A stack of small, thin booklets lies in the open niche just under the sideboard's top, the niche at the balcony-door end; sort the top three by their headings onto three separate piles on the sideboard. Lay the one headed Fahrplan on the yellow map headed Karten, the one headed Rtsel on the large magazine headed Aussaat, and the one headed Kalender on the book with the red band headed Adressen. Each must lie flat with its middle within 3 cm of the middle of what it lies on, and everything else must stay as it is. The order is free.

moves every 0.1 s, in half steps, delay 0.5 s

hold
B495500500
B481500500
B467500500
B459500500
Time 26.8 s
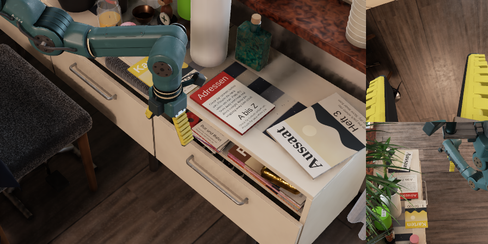C550 R487754460500600500570500429092e420704492

B462500499
B475500499
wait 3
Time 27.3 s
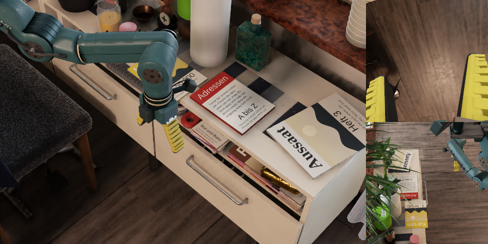C550 R480754453500600500570500429092e415704487

hold
hold
hold
R506508515508514501500
R514516532514528500500
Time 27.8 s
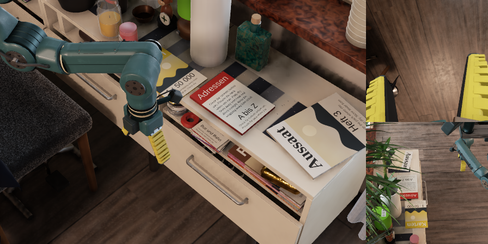C550 R474754447500600500570500429092e407704479

R518520538516532500500
R516520538516534500500
R516518536516534498500
R516518536518532498500
R516518536518532500500
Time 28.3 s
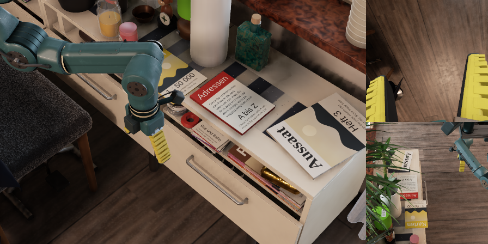C550 R475755449500600504565503424092e408704479

R518518534516532500500
R518520536516532498500
R516520536518532498500
R516518536518532500500
R518518536516534500500
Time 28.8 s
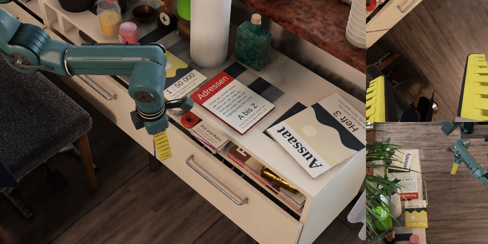C550 R480760459504598519538516409092e408705479

R516518536516534498500
R516518536516532498500
R518518534516532498500
R518518536518532498500
R516518536518532498500
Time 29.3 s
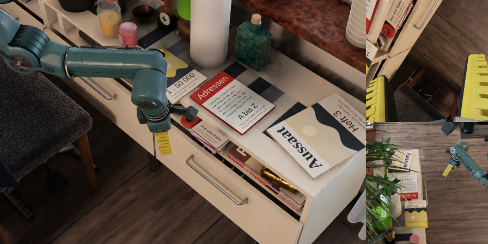C550 R485766469512594532508531405092e408706479

R516518534516532498500
R516518536516532500500
R516518536516534500500
R518518534516534498500
R516520534516532498500
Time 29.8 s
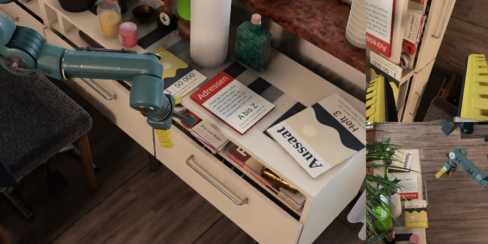C550 R489771480525588541479546414092e405708480

R516520534516532498500
R516516532516530498500
R510510521510518499500
hold
R500500500500502498500
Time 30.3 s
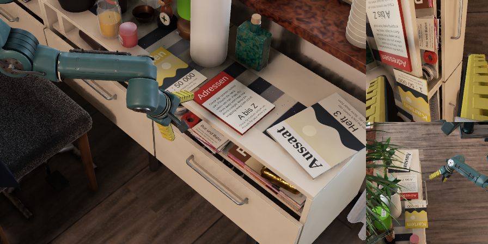C550 R494776489538581544454558433092e401709480

hold
hold
hold
Re500506500
R500506500
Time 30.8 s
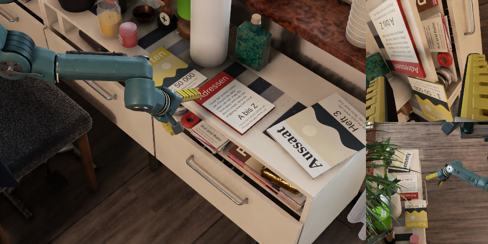C550 R497779495547577544444564448092e399710479

R500514500e500518500
R500526500e500530500
R500536500e500540500
R500544500e500546500
R500552500e502550500
R500558500e504552500
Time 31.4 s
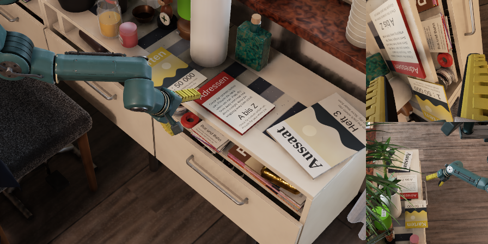C550 R497780495547577544444564448092e398711479

R500554500e502548500
R500546500e500544500
R500542500e500542500
R500542500e500542500
R500538500e500542500
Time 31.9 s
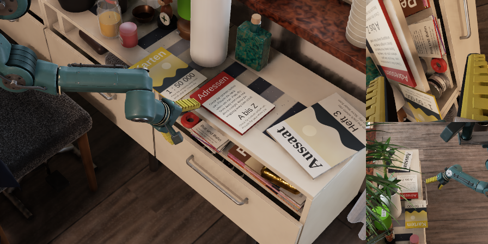C550 R497791495547577544444564448092e399722479

R500542500e500542500
R500540500e500542500
R500542500e500542500
R500540500e500542500
R500540500e500542500
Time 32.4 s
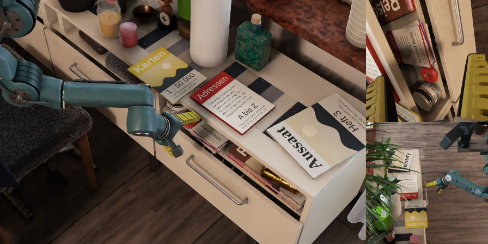C550 R497804495547577544444564448092e399735479

R500542500e502542500
R500542500e502540500
R500538500e500538500
R500534500e500538500
R500528500e498536500
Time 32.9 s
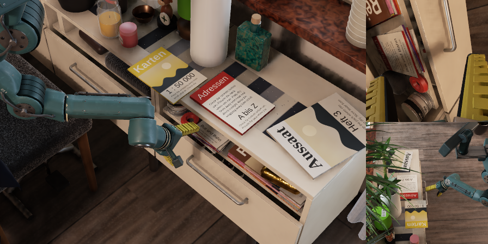C550 R497816495547577544444564448092e399746479

R500518500e498528500
R500508500
hold
hold
hold
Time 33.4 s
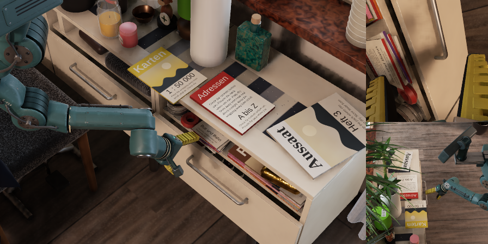C550 R497827495547577544444564448092e399757479

hold
R522504521
R543508541
R555508549
R551508546
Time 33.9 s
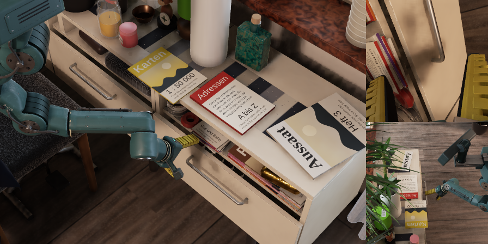C550 R497829495547577544444564448092e398761479

R547508546
R545508544
R529502528500500500500
hold
R496502498
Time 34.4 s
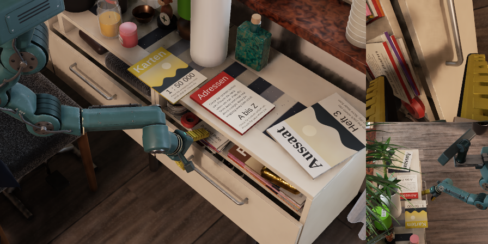C550 R506831504547577544444564448092e406762479

hold
hold
hold
hold
R498512500
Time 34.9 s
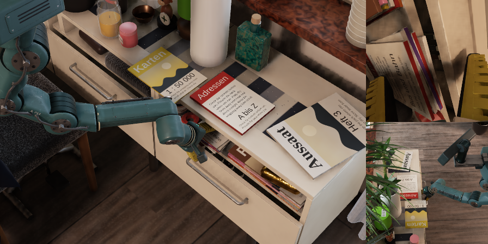C550 R514832511547577544444564448092e415763481

R498522500
R489518491
R478508479
R471508474
R469508474
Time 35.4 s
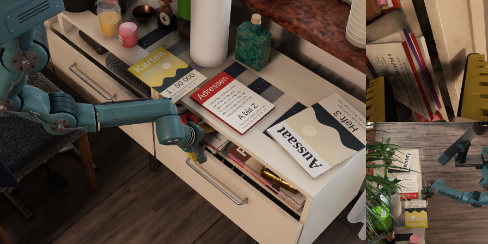C550 R514832511547577544444564448092e415764481

R471508474
R471506476
R480506484
hold
hold
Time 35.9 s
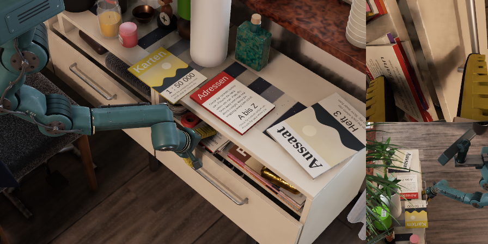C550 R510834507548576544445565448092e412764481

R500496504509500491500
R503486506520500480488
R504482504523500476500
R502486500523500476476
R500490498523500475500
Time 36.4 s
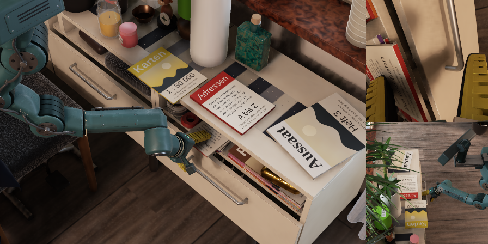C550 R506834503548576544445565448092e407764479

R498490498525500475483
R498488498525500475500
R500488498523500475480
R498488498523500475500
R498488498523500476481
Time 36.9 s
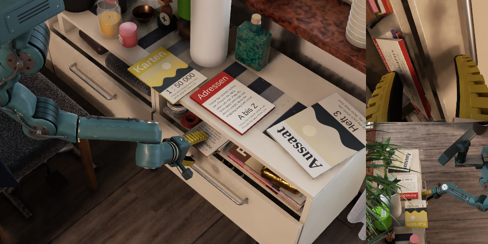C550 R507831504560556556459583462069e403766479

R498488500523500476500
R502490502523498475485
R511490507521498478500
R519492512516500484500
R513496512509500491500
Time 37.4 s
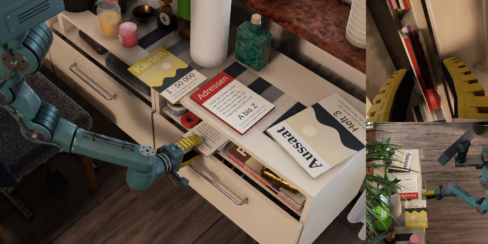C550 R506828503571527565480596482041e402771480

hold
hold
R498500498500500500477
hold
hold
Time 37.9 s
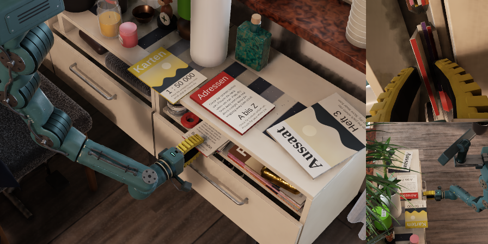C550 R509825505573501568499600499023e408775479

hold
hold
hold
hold
hold
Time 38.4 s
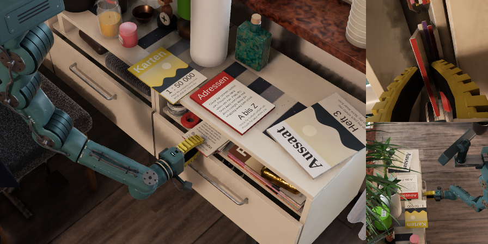C550 R509825505573500568500600500006e409776479

R498472500
R496448498
R496462498
hold
hold
hold
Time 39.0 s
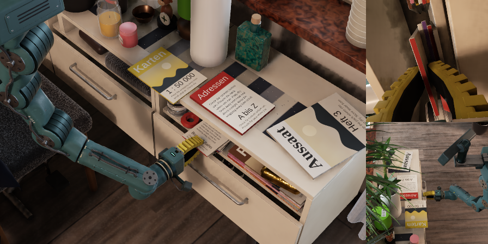C550 R509825505573500568500600500003e409776479

R465498472
R432496444
R419498434
R423496435
R427492437
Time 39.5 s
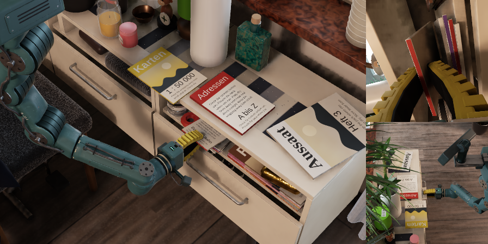C550 R508818505573500568500600500003e405774480

R424488443502498498500
R422472465502494498500
R425452489500490498500
R435436519500488500500
R447426538502486498500
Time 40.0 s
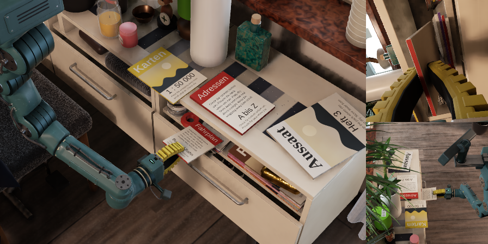C550 R492817491573501568499600499003e397773486

R452422547502484498500
R456424551502484498500e470476549
R470442567502488498500
R488460583502492498500
R504480589502494498500
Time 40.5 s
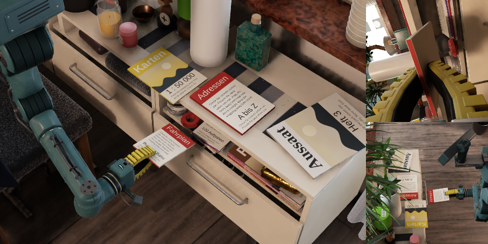C550 R472807484570502572499600499003e394768498

R512496586502498498500
R515502582
R515502580
R515504578
R517510580
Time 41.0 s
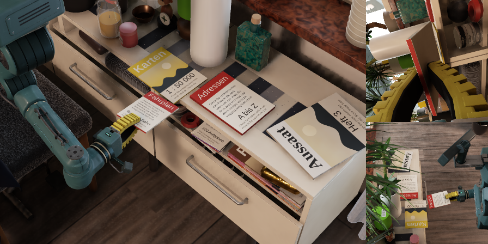C550 R463790502561501579499600499003e381759509

R517518577
R510534552
R505544525498500500526
R501530508
hold
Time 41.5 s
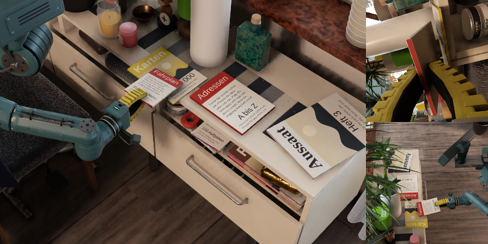C550 R467790525560500580500600500003e363758483

R500502500
R495496495500500502540
R479472475500500502540
R469444458500500500540
R477424471500500500537
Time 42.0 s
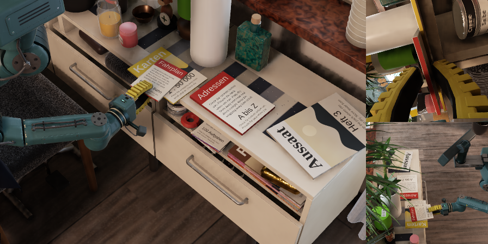C550 R470798536561500579500600500023e370763469

R496420496
R514450514
R523484527
R524498533
R524498533
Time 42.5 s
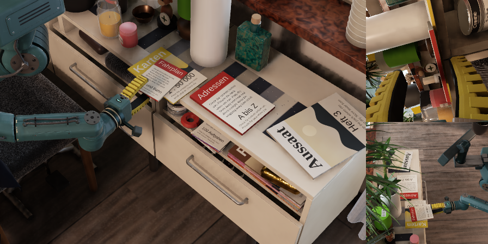C550 R466792531561501580499600500068e363758472

R525500531
R521500529
R512500518
Re509538475
Re503538476
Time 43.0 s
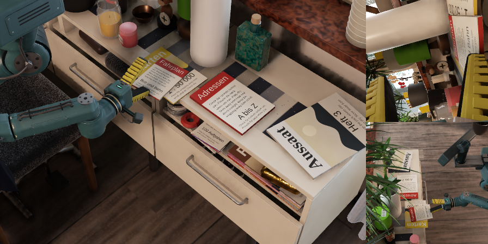C550 R469781535560500580500600500092e365758464

Re501538476
hold
hold
hold
hold
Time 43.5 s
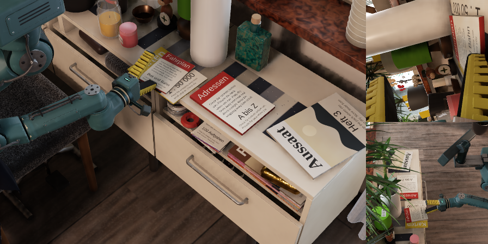C550 R473781541560500580500600500092e373760460

hold
hold
hold
hold
R503500472489502509500e489492495
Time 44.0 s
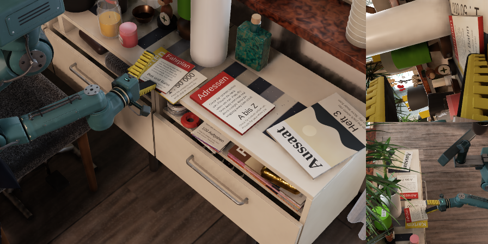C550 R473781541561500580500600500092e373760460

R511504443478504520500e476488495
R520522432475506523500
R530544437475506521500
R539562444475506521500
R543574445475506521500
R543576443475506521500
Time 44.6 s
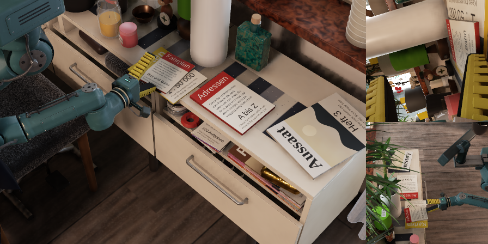C550 R474781537561508579495600494092e372760460

R543576443475506521500
R543576445475506521500
R543576445475504521500
R541576444475504521500
R541576446474506519500
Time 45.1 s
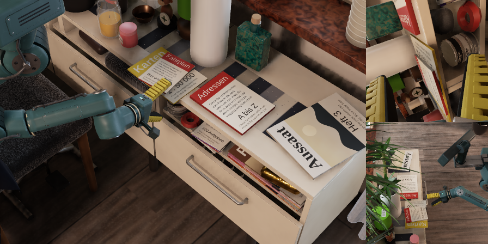C550 R483796520560537571474593473092e372762470

R544576451474506519500
R549570461478506520500
R557550497484504514500
R561532533489502507500
R558520553
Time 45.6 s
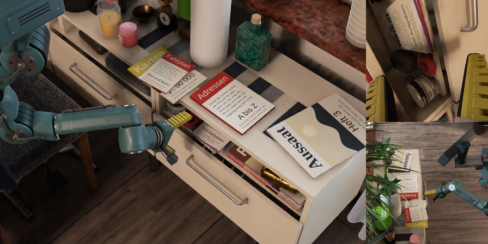C550 R495817505552563558456578455092e388768478

R552510554
R532504534
R511500513
hold
hold
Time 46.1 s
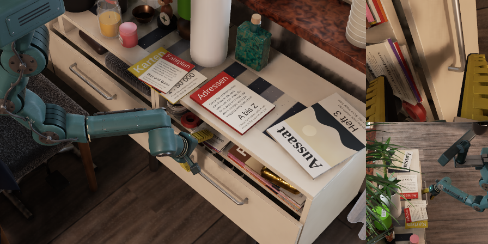C550 R510832503545577546446564446092e408772479

hold
hold
R500512502500494500500
R496520500500488500500
R489514487
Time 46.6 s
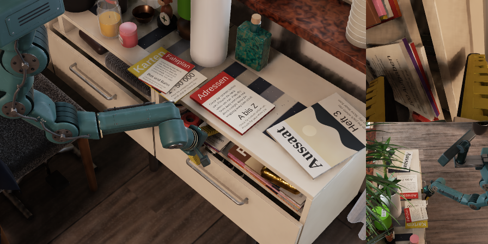C550 R515833509545577545446564446092e415773481

R479504475
R469504468
R469504468
R471504468
R473504471
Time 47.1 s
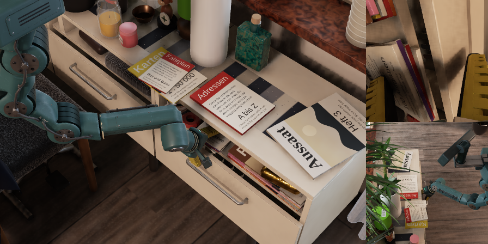C550 R515835509543577548449564443092e416773481

R480502482
hold
hold
hold
R506492503511496491500
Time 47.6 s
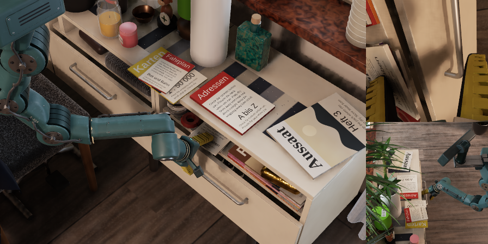C550 R508835501543576548449565443092e410773480

R509482507522492480488
R509480507527494477500
R505486505527498479475
R502490502527500479500
R502492502527500477483
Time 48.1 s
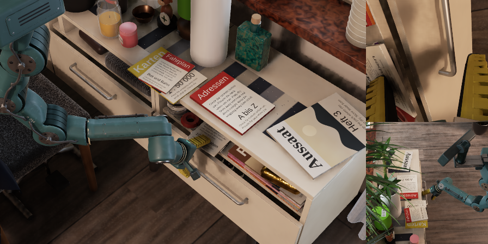C550 R506835500544576549450566444092e408773479

R502492502527500479500
R504490502527500479481
R502490502527500479500
R502490502527500479481
R504488504527500479500
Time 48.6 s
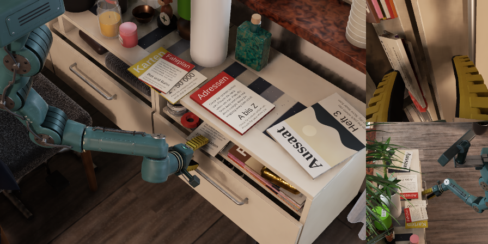C550 R508831501555551566467586461065e407775479

R505488507525500479485
R511490513522500480500
R516494518518500486500
R513496514509500491500
hold
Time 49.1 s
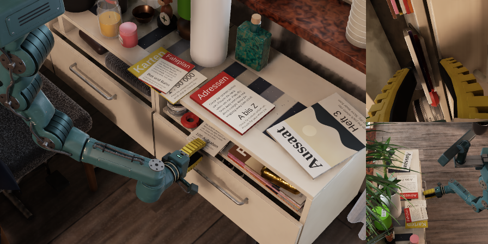C550 R509829502563520575486598485032e409777479

hold
R498502500500500502477
hold
hold
hold
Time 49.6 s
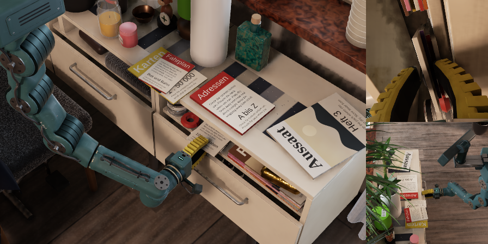C550 R512826505565500576500600500023e416779476

hold
hold
hold
hold
R498470500
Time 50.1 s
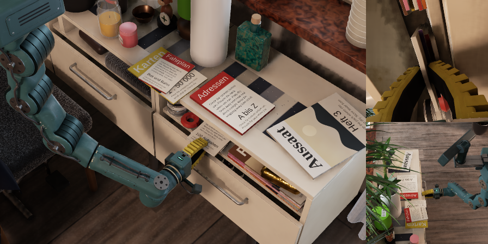C550 R512827505564500576500600500004e416779476

R498438498
R496428498
R498434500
R500458500
hold
hold
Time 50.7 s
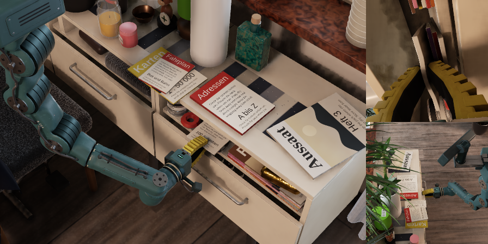C550 R511822505565501576499600499003e414779477

hold
hold
R474496463
R448490425
R436490412
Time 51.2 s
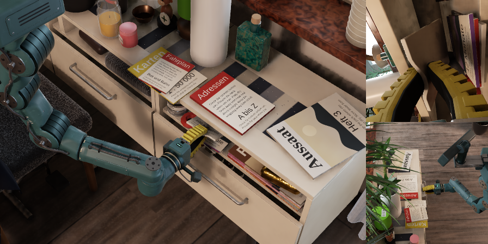C550 R511811505564501576499600500004e407777479

R439490416502498498500
R449484416502500498500
R460478411502502498500
R490466412500508498500
R524454416500512500500
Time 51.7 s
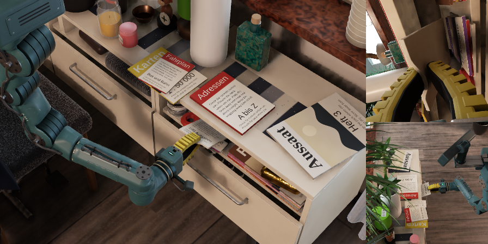C550 R503810494565501576499600499004e404777480

R549446425500514500500
R560442431500518498500
R564442435500520500500
R564444437500520500500
R566444437500518500500
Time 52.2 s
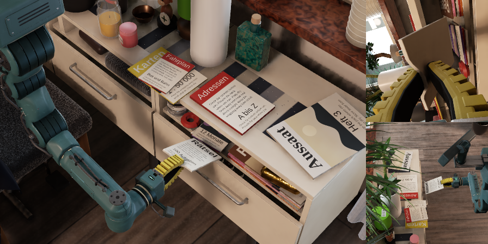C550 R494803470568500573500600500004e405776481

R569446442500518500500
R578460473500514500500
R587476510500510500500
R590492539
R588502553
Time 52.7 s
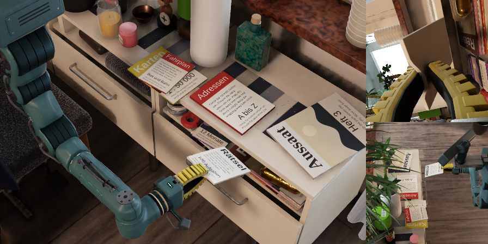C550 R511788451579500562500600500004e413775472

R588506559
R584508556
R567528546
R545548531
R520558516
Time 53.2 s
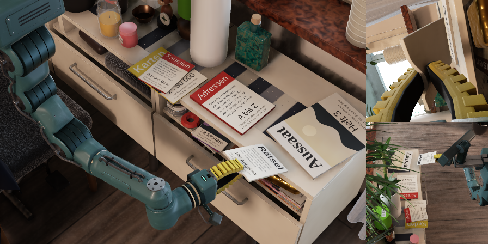C550 R534780451584500555500600500004e424772466

R507558507
R502560502500500500500
R502554502500500500526
R502532500
R500510500
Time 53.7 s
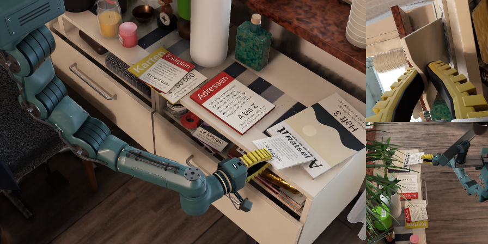C550 R552787463584500555500600500004e436769465

hold
hold
hold
R498496498500500500540
R482474486500500500540
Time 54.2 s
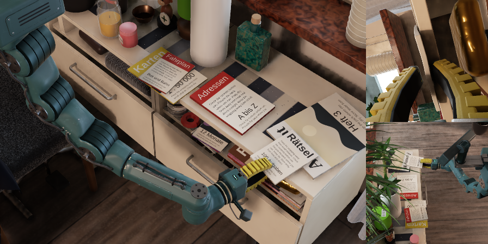C550 R553799463584500554500600500025e441769463

R465448476500500500540
R472428483500500500540
R496422498500500500532
R526446515
R541480527
R545494531
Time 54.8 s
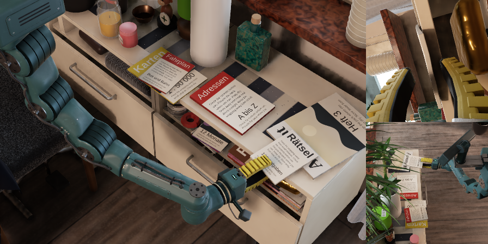C550 R551797462584500554500600500047e438770463

R547496532
R547496530
R545494529
R545490531
R545492529
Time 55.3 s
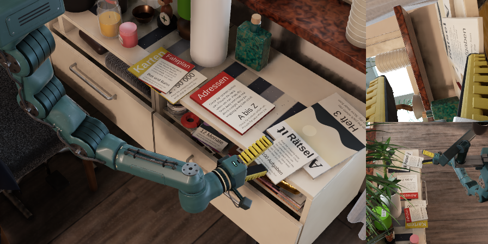C550 R552783463584501554499600500092e436769465

R547494530
R545500531
R545500529
R545500529
R547502530
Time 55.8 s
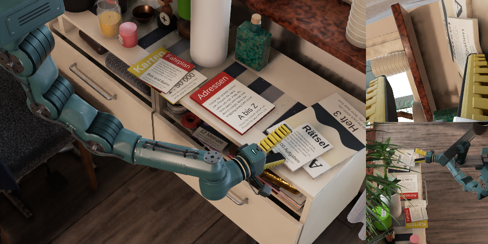C550 R565781471584500555500600500092e446765466

R543502527
R526502517
hold
hold
R498500500
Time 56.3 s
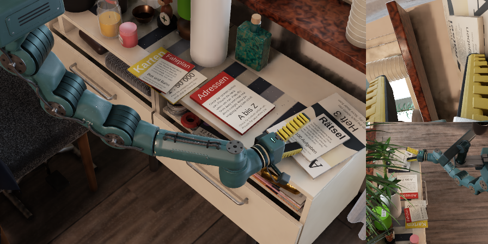C550 R577780479584500554500600500092e458758466

hold
R495500495
R463500475498498504500
R429500453493496507500e426554497
R410502445491496509500
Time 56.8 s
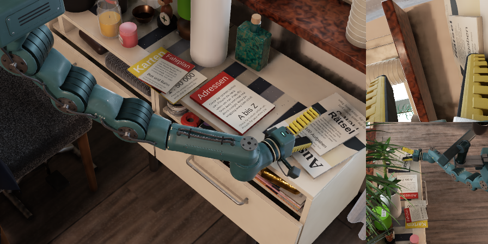C550 R583780483584500554500600500091e465753467

R412498443493496507500
R416496444493494507500
R414500446491494509500
R411508455491494511500
R412522474488492513500
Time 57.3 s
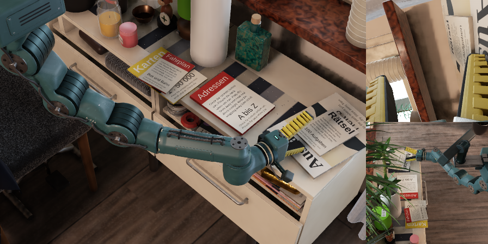C550 R576780478583504555497600497092e456760467

R423544503486490516500
R434562531484488518500
R440570547482488520500
R442574550480488520500
R442574550480488520500
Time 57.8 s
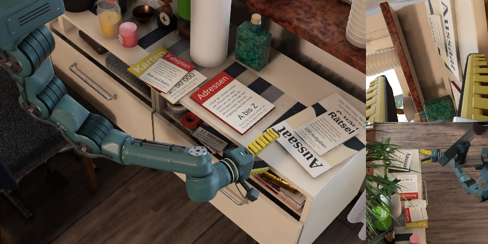C550 R551781463580517557488599489092e437768466

R440574547481488522500
R440572547481488522500
R442572548481490522500
R442572548481490522500
R442572548482490520500
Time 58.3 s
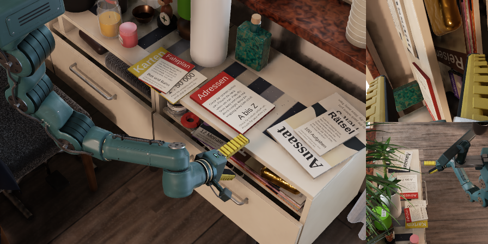C550 R532797471570539560473592471092e424772472

R446570550482490520500
R455566555482490520500
R489550563488492513500
R524532569495496505500
R544518570
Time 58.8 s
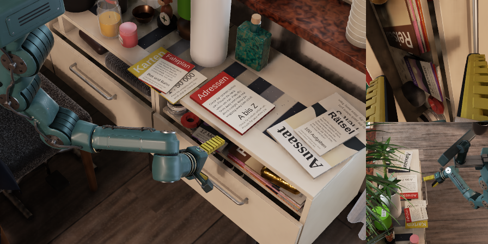C550 R516817484553563557459578452092e414774478

R545510564498500502500
R528504537
R509500511
hold
hold
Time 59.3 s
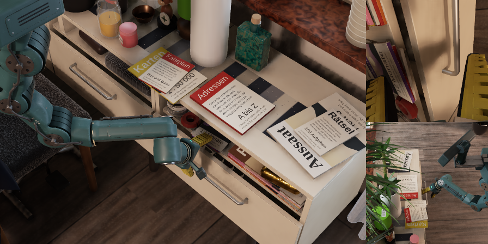C550 R509833500539576551453565440092e413775480

hold
hold
hold
R500512500
R500524498500502500500
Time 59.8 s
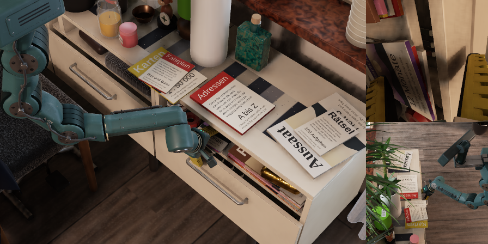C550 R515835509538577550453563439092e419775481

R493518489
R482508478
R473506471
R473506471
R475506475500500502500
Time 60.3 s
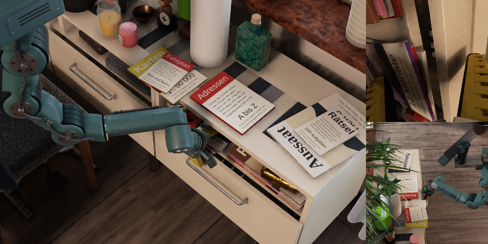C550 R516835509539577551453564439092e419775481

R478506477
R484506484
hold
hold
hold
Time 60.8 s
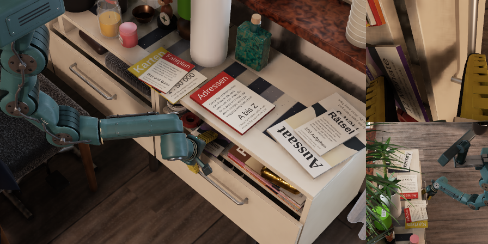C550 R512837504540576551453565440092e415775480

R500496504511500493500
R501486508524500483488
R502482504527500479500
R500486500527500479478
R500488498527500479500
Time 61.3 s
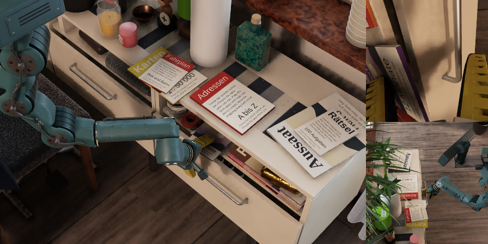C550 R510837501540576551453565440092e413775480

R498488496527500479482
R498488496527500479500
R498490496527500479481
R496490496529500479500
R496490496529500479481
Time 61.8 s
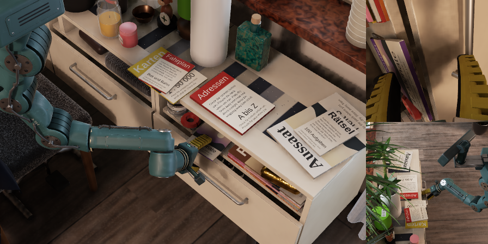C550 R510834502550559564463581454072e410777479

R498490498527500479500
R502488500524500481485
R509490509522500482500
R512492516518500486500
R509496513511500491500
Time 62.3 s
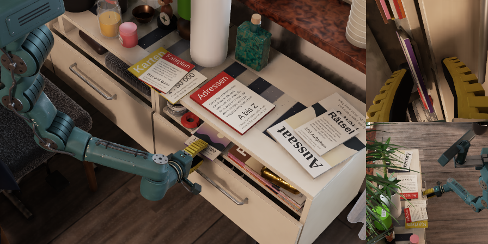C550 R509831501559530575481595477044e410778478

hold
hold
R500500498500498502477
hold
R502500500500500500500
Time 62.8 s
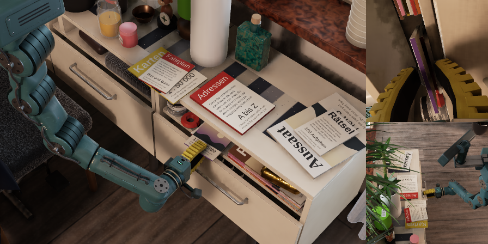C550 R511828502562502578499600498023e417780476

hold
hold
hold
hold
hold
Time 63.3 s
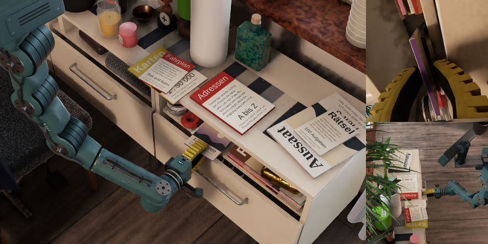C550 R511828503562500579500600500012e419780475

R498470498
R496448496
R494462497
hold
hold
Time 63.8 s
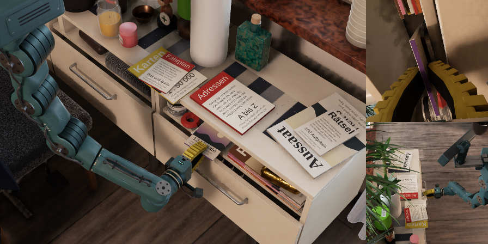C550 R511828503562500579500600500003e419780475

hold
R467492468
R435484434
R420478422
R426470427
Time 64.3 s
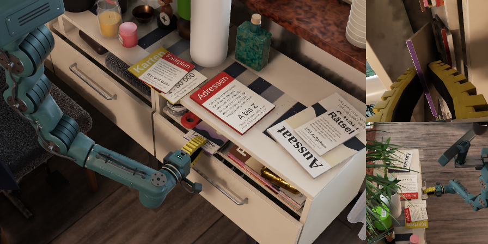C550 R510821502562500579499600500003e413779477

R442448441502504498500
R457424455502508498500
R475406473500510498500
R497398494500510498500
R524412521502510498500
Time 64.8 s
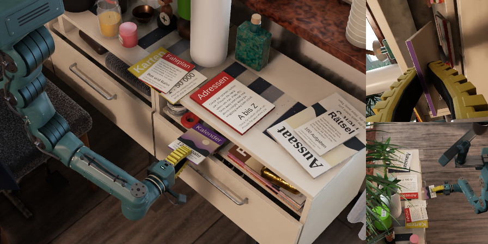C550 R497817489562501578499600499003e406779480

R547436544502508498500
R563468562
R572492571
R576506575
R570516571
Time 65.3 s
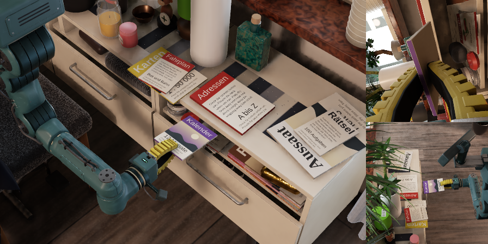C550 R490794481569502573499600499003e397775489

R547534550500502500500
R523548525500502500526
R507536509
hold
hold
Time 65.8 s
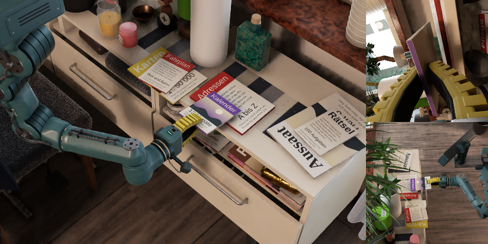C550 R508789499570500571500600500003e396775484

R496496498500500502540
R478474479500500500540
R462448463500500500540
R471428472500500500537
R493418493
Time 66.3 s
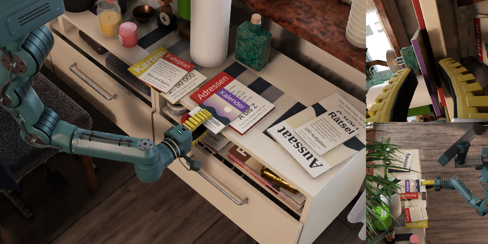C550 R513797504571500570500600500033e401777481

R520446518
R534482534
R540498539
R540500539500500500500
R540500541
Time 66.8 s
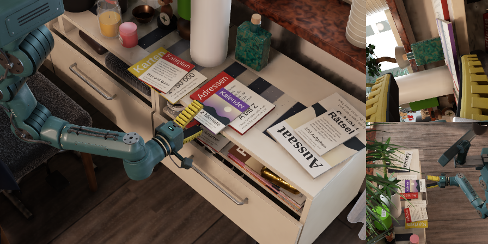C550 R507784498571500570500600500088e395775483

R536500538
R522500523
R507502507
hold
hold
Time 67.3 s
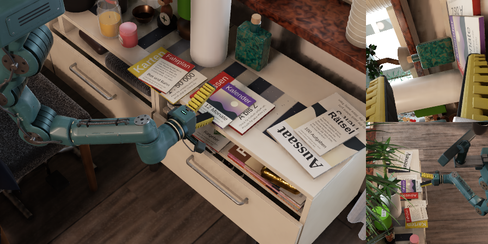C550 R517779507571500571500600500092e400774480

R478488477
R455474454
R444472445
R446470445
R450468448
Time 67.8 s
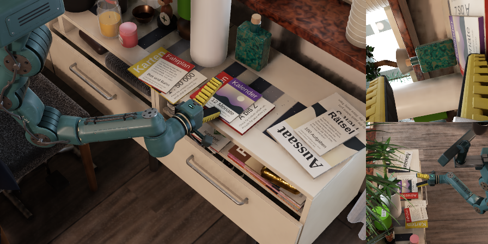C550 R521779512571500571500600500092e404775480

R453472452
R469482470
hold
hold
hold
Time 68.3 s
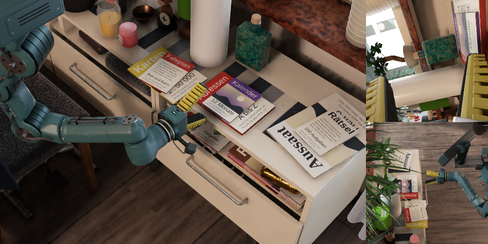C550 R509772499571500570500600500092e396773482

hold
hold
hold
hold
hold
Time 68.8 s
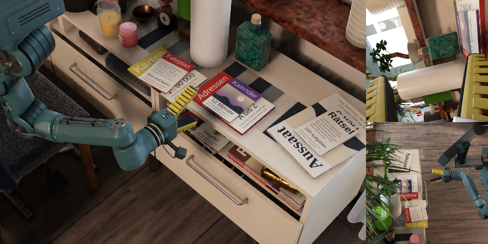C550 R504769494571500570500600500092e393772485

hold
hold
hold
hold
hold
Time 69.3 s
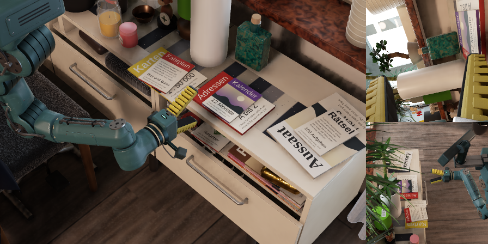C550 R503769494571500570500600500092e393772485

hold
hold
hold
hold
hold
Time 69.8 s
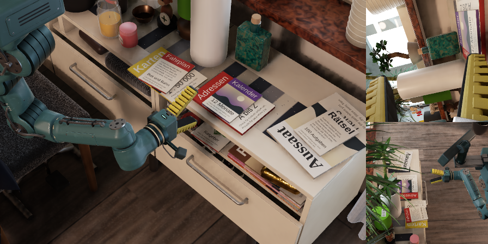C550 R503769494571500571500600500092e393772485

done
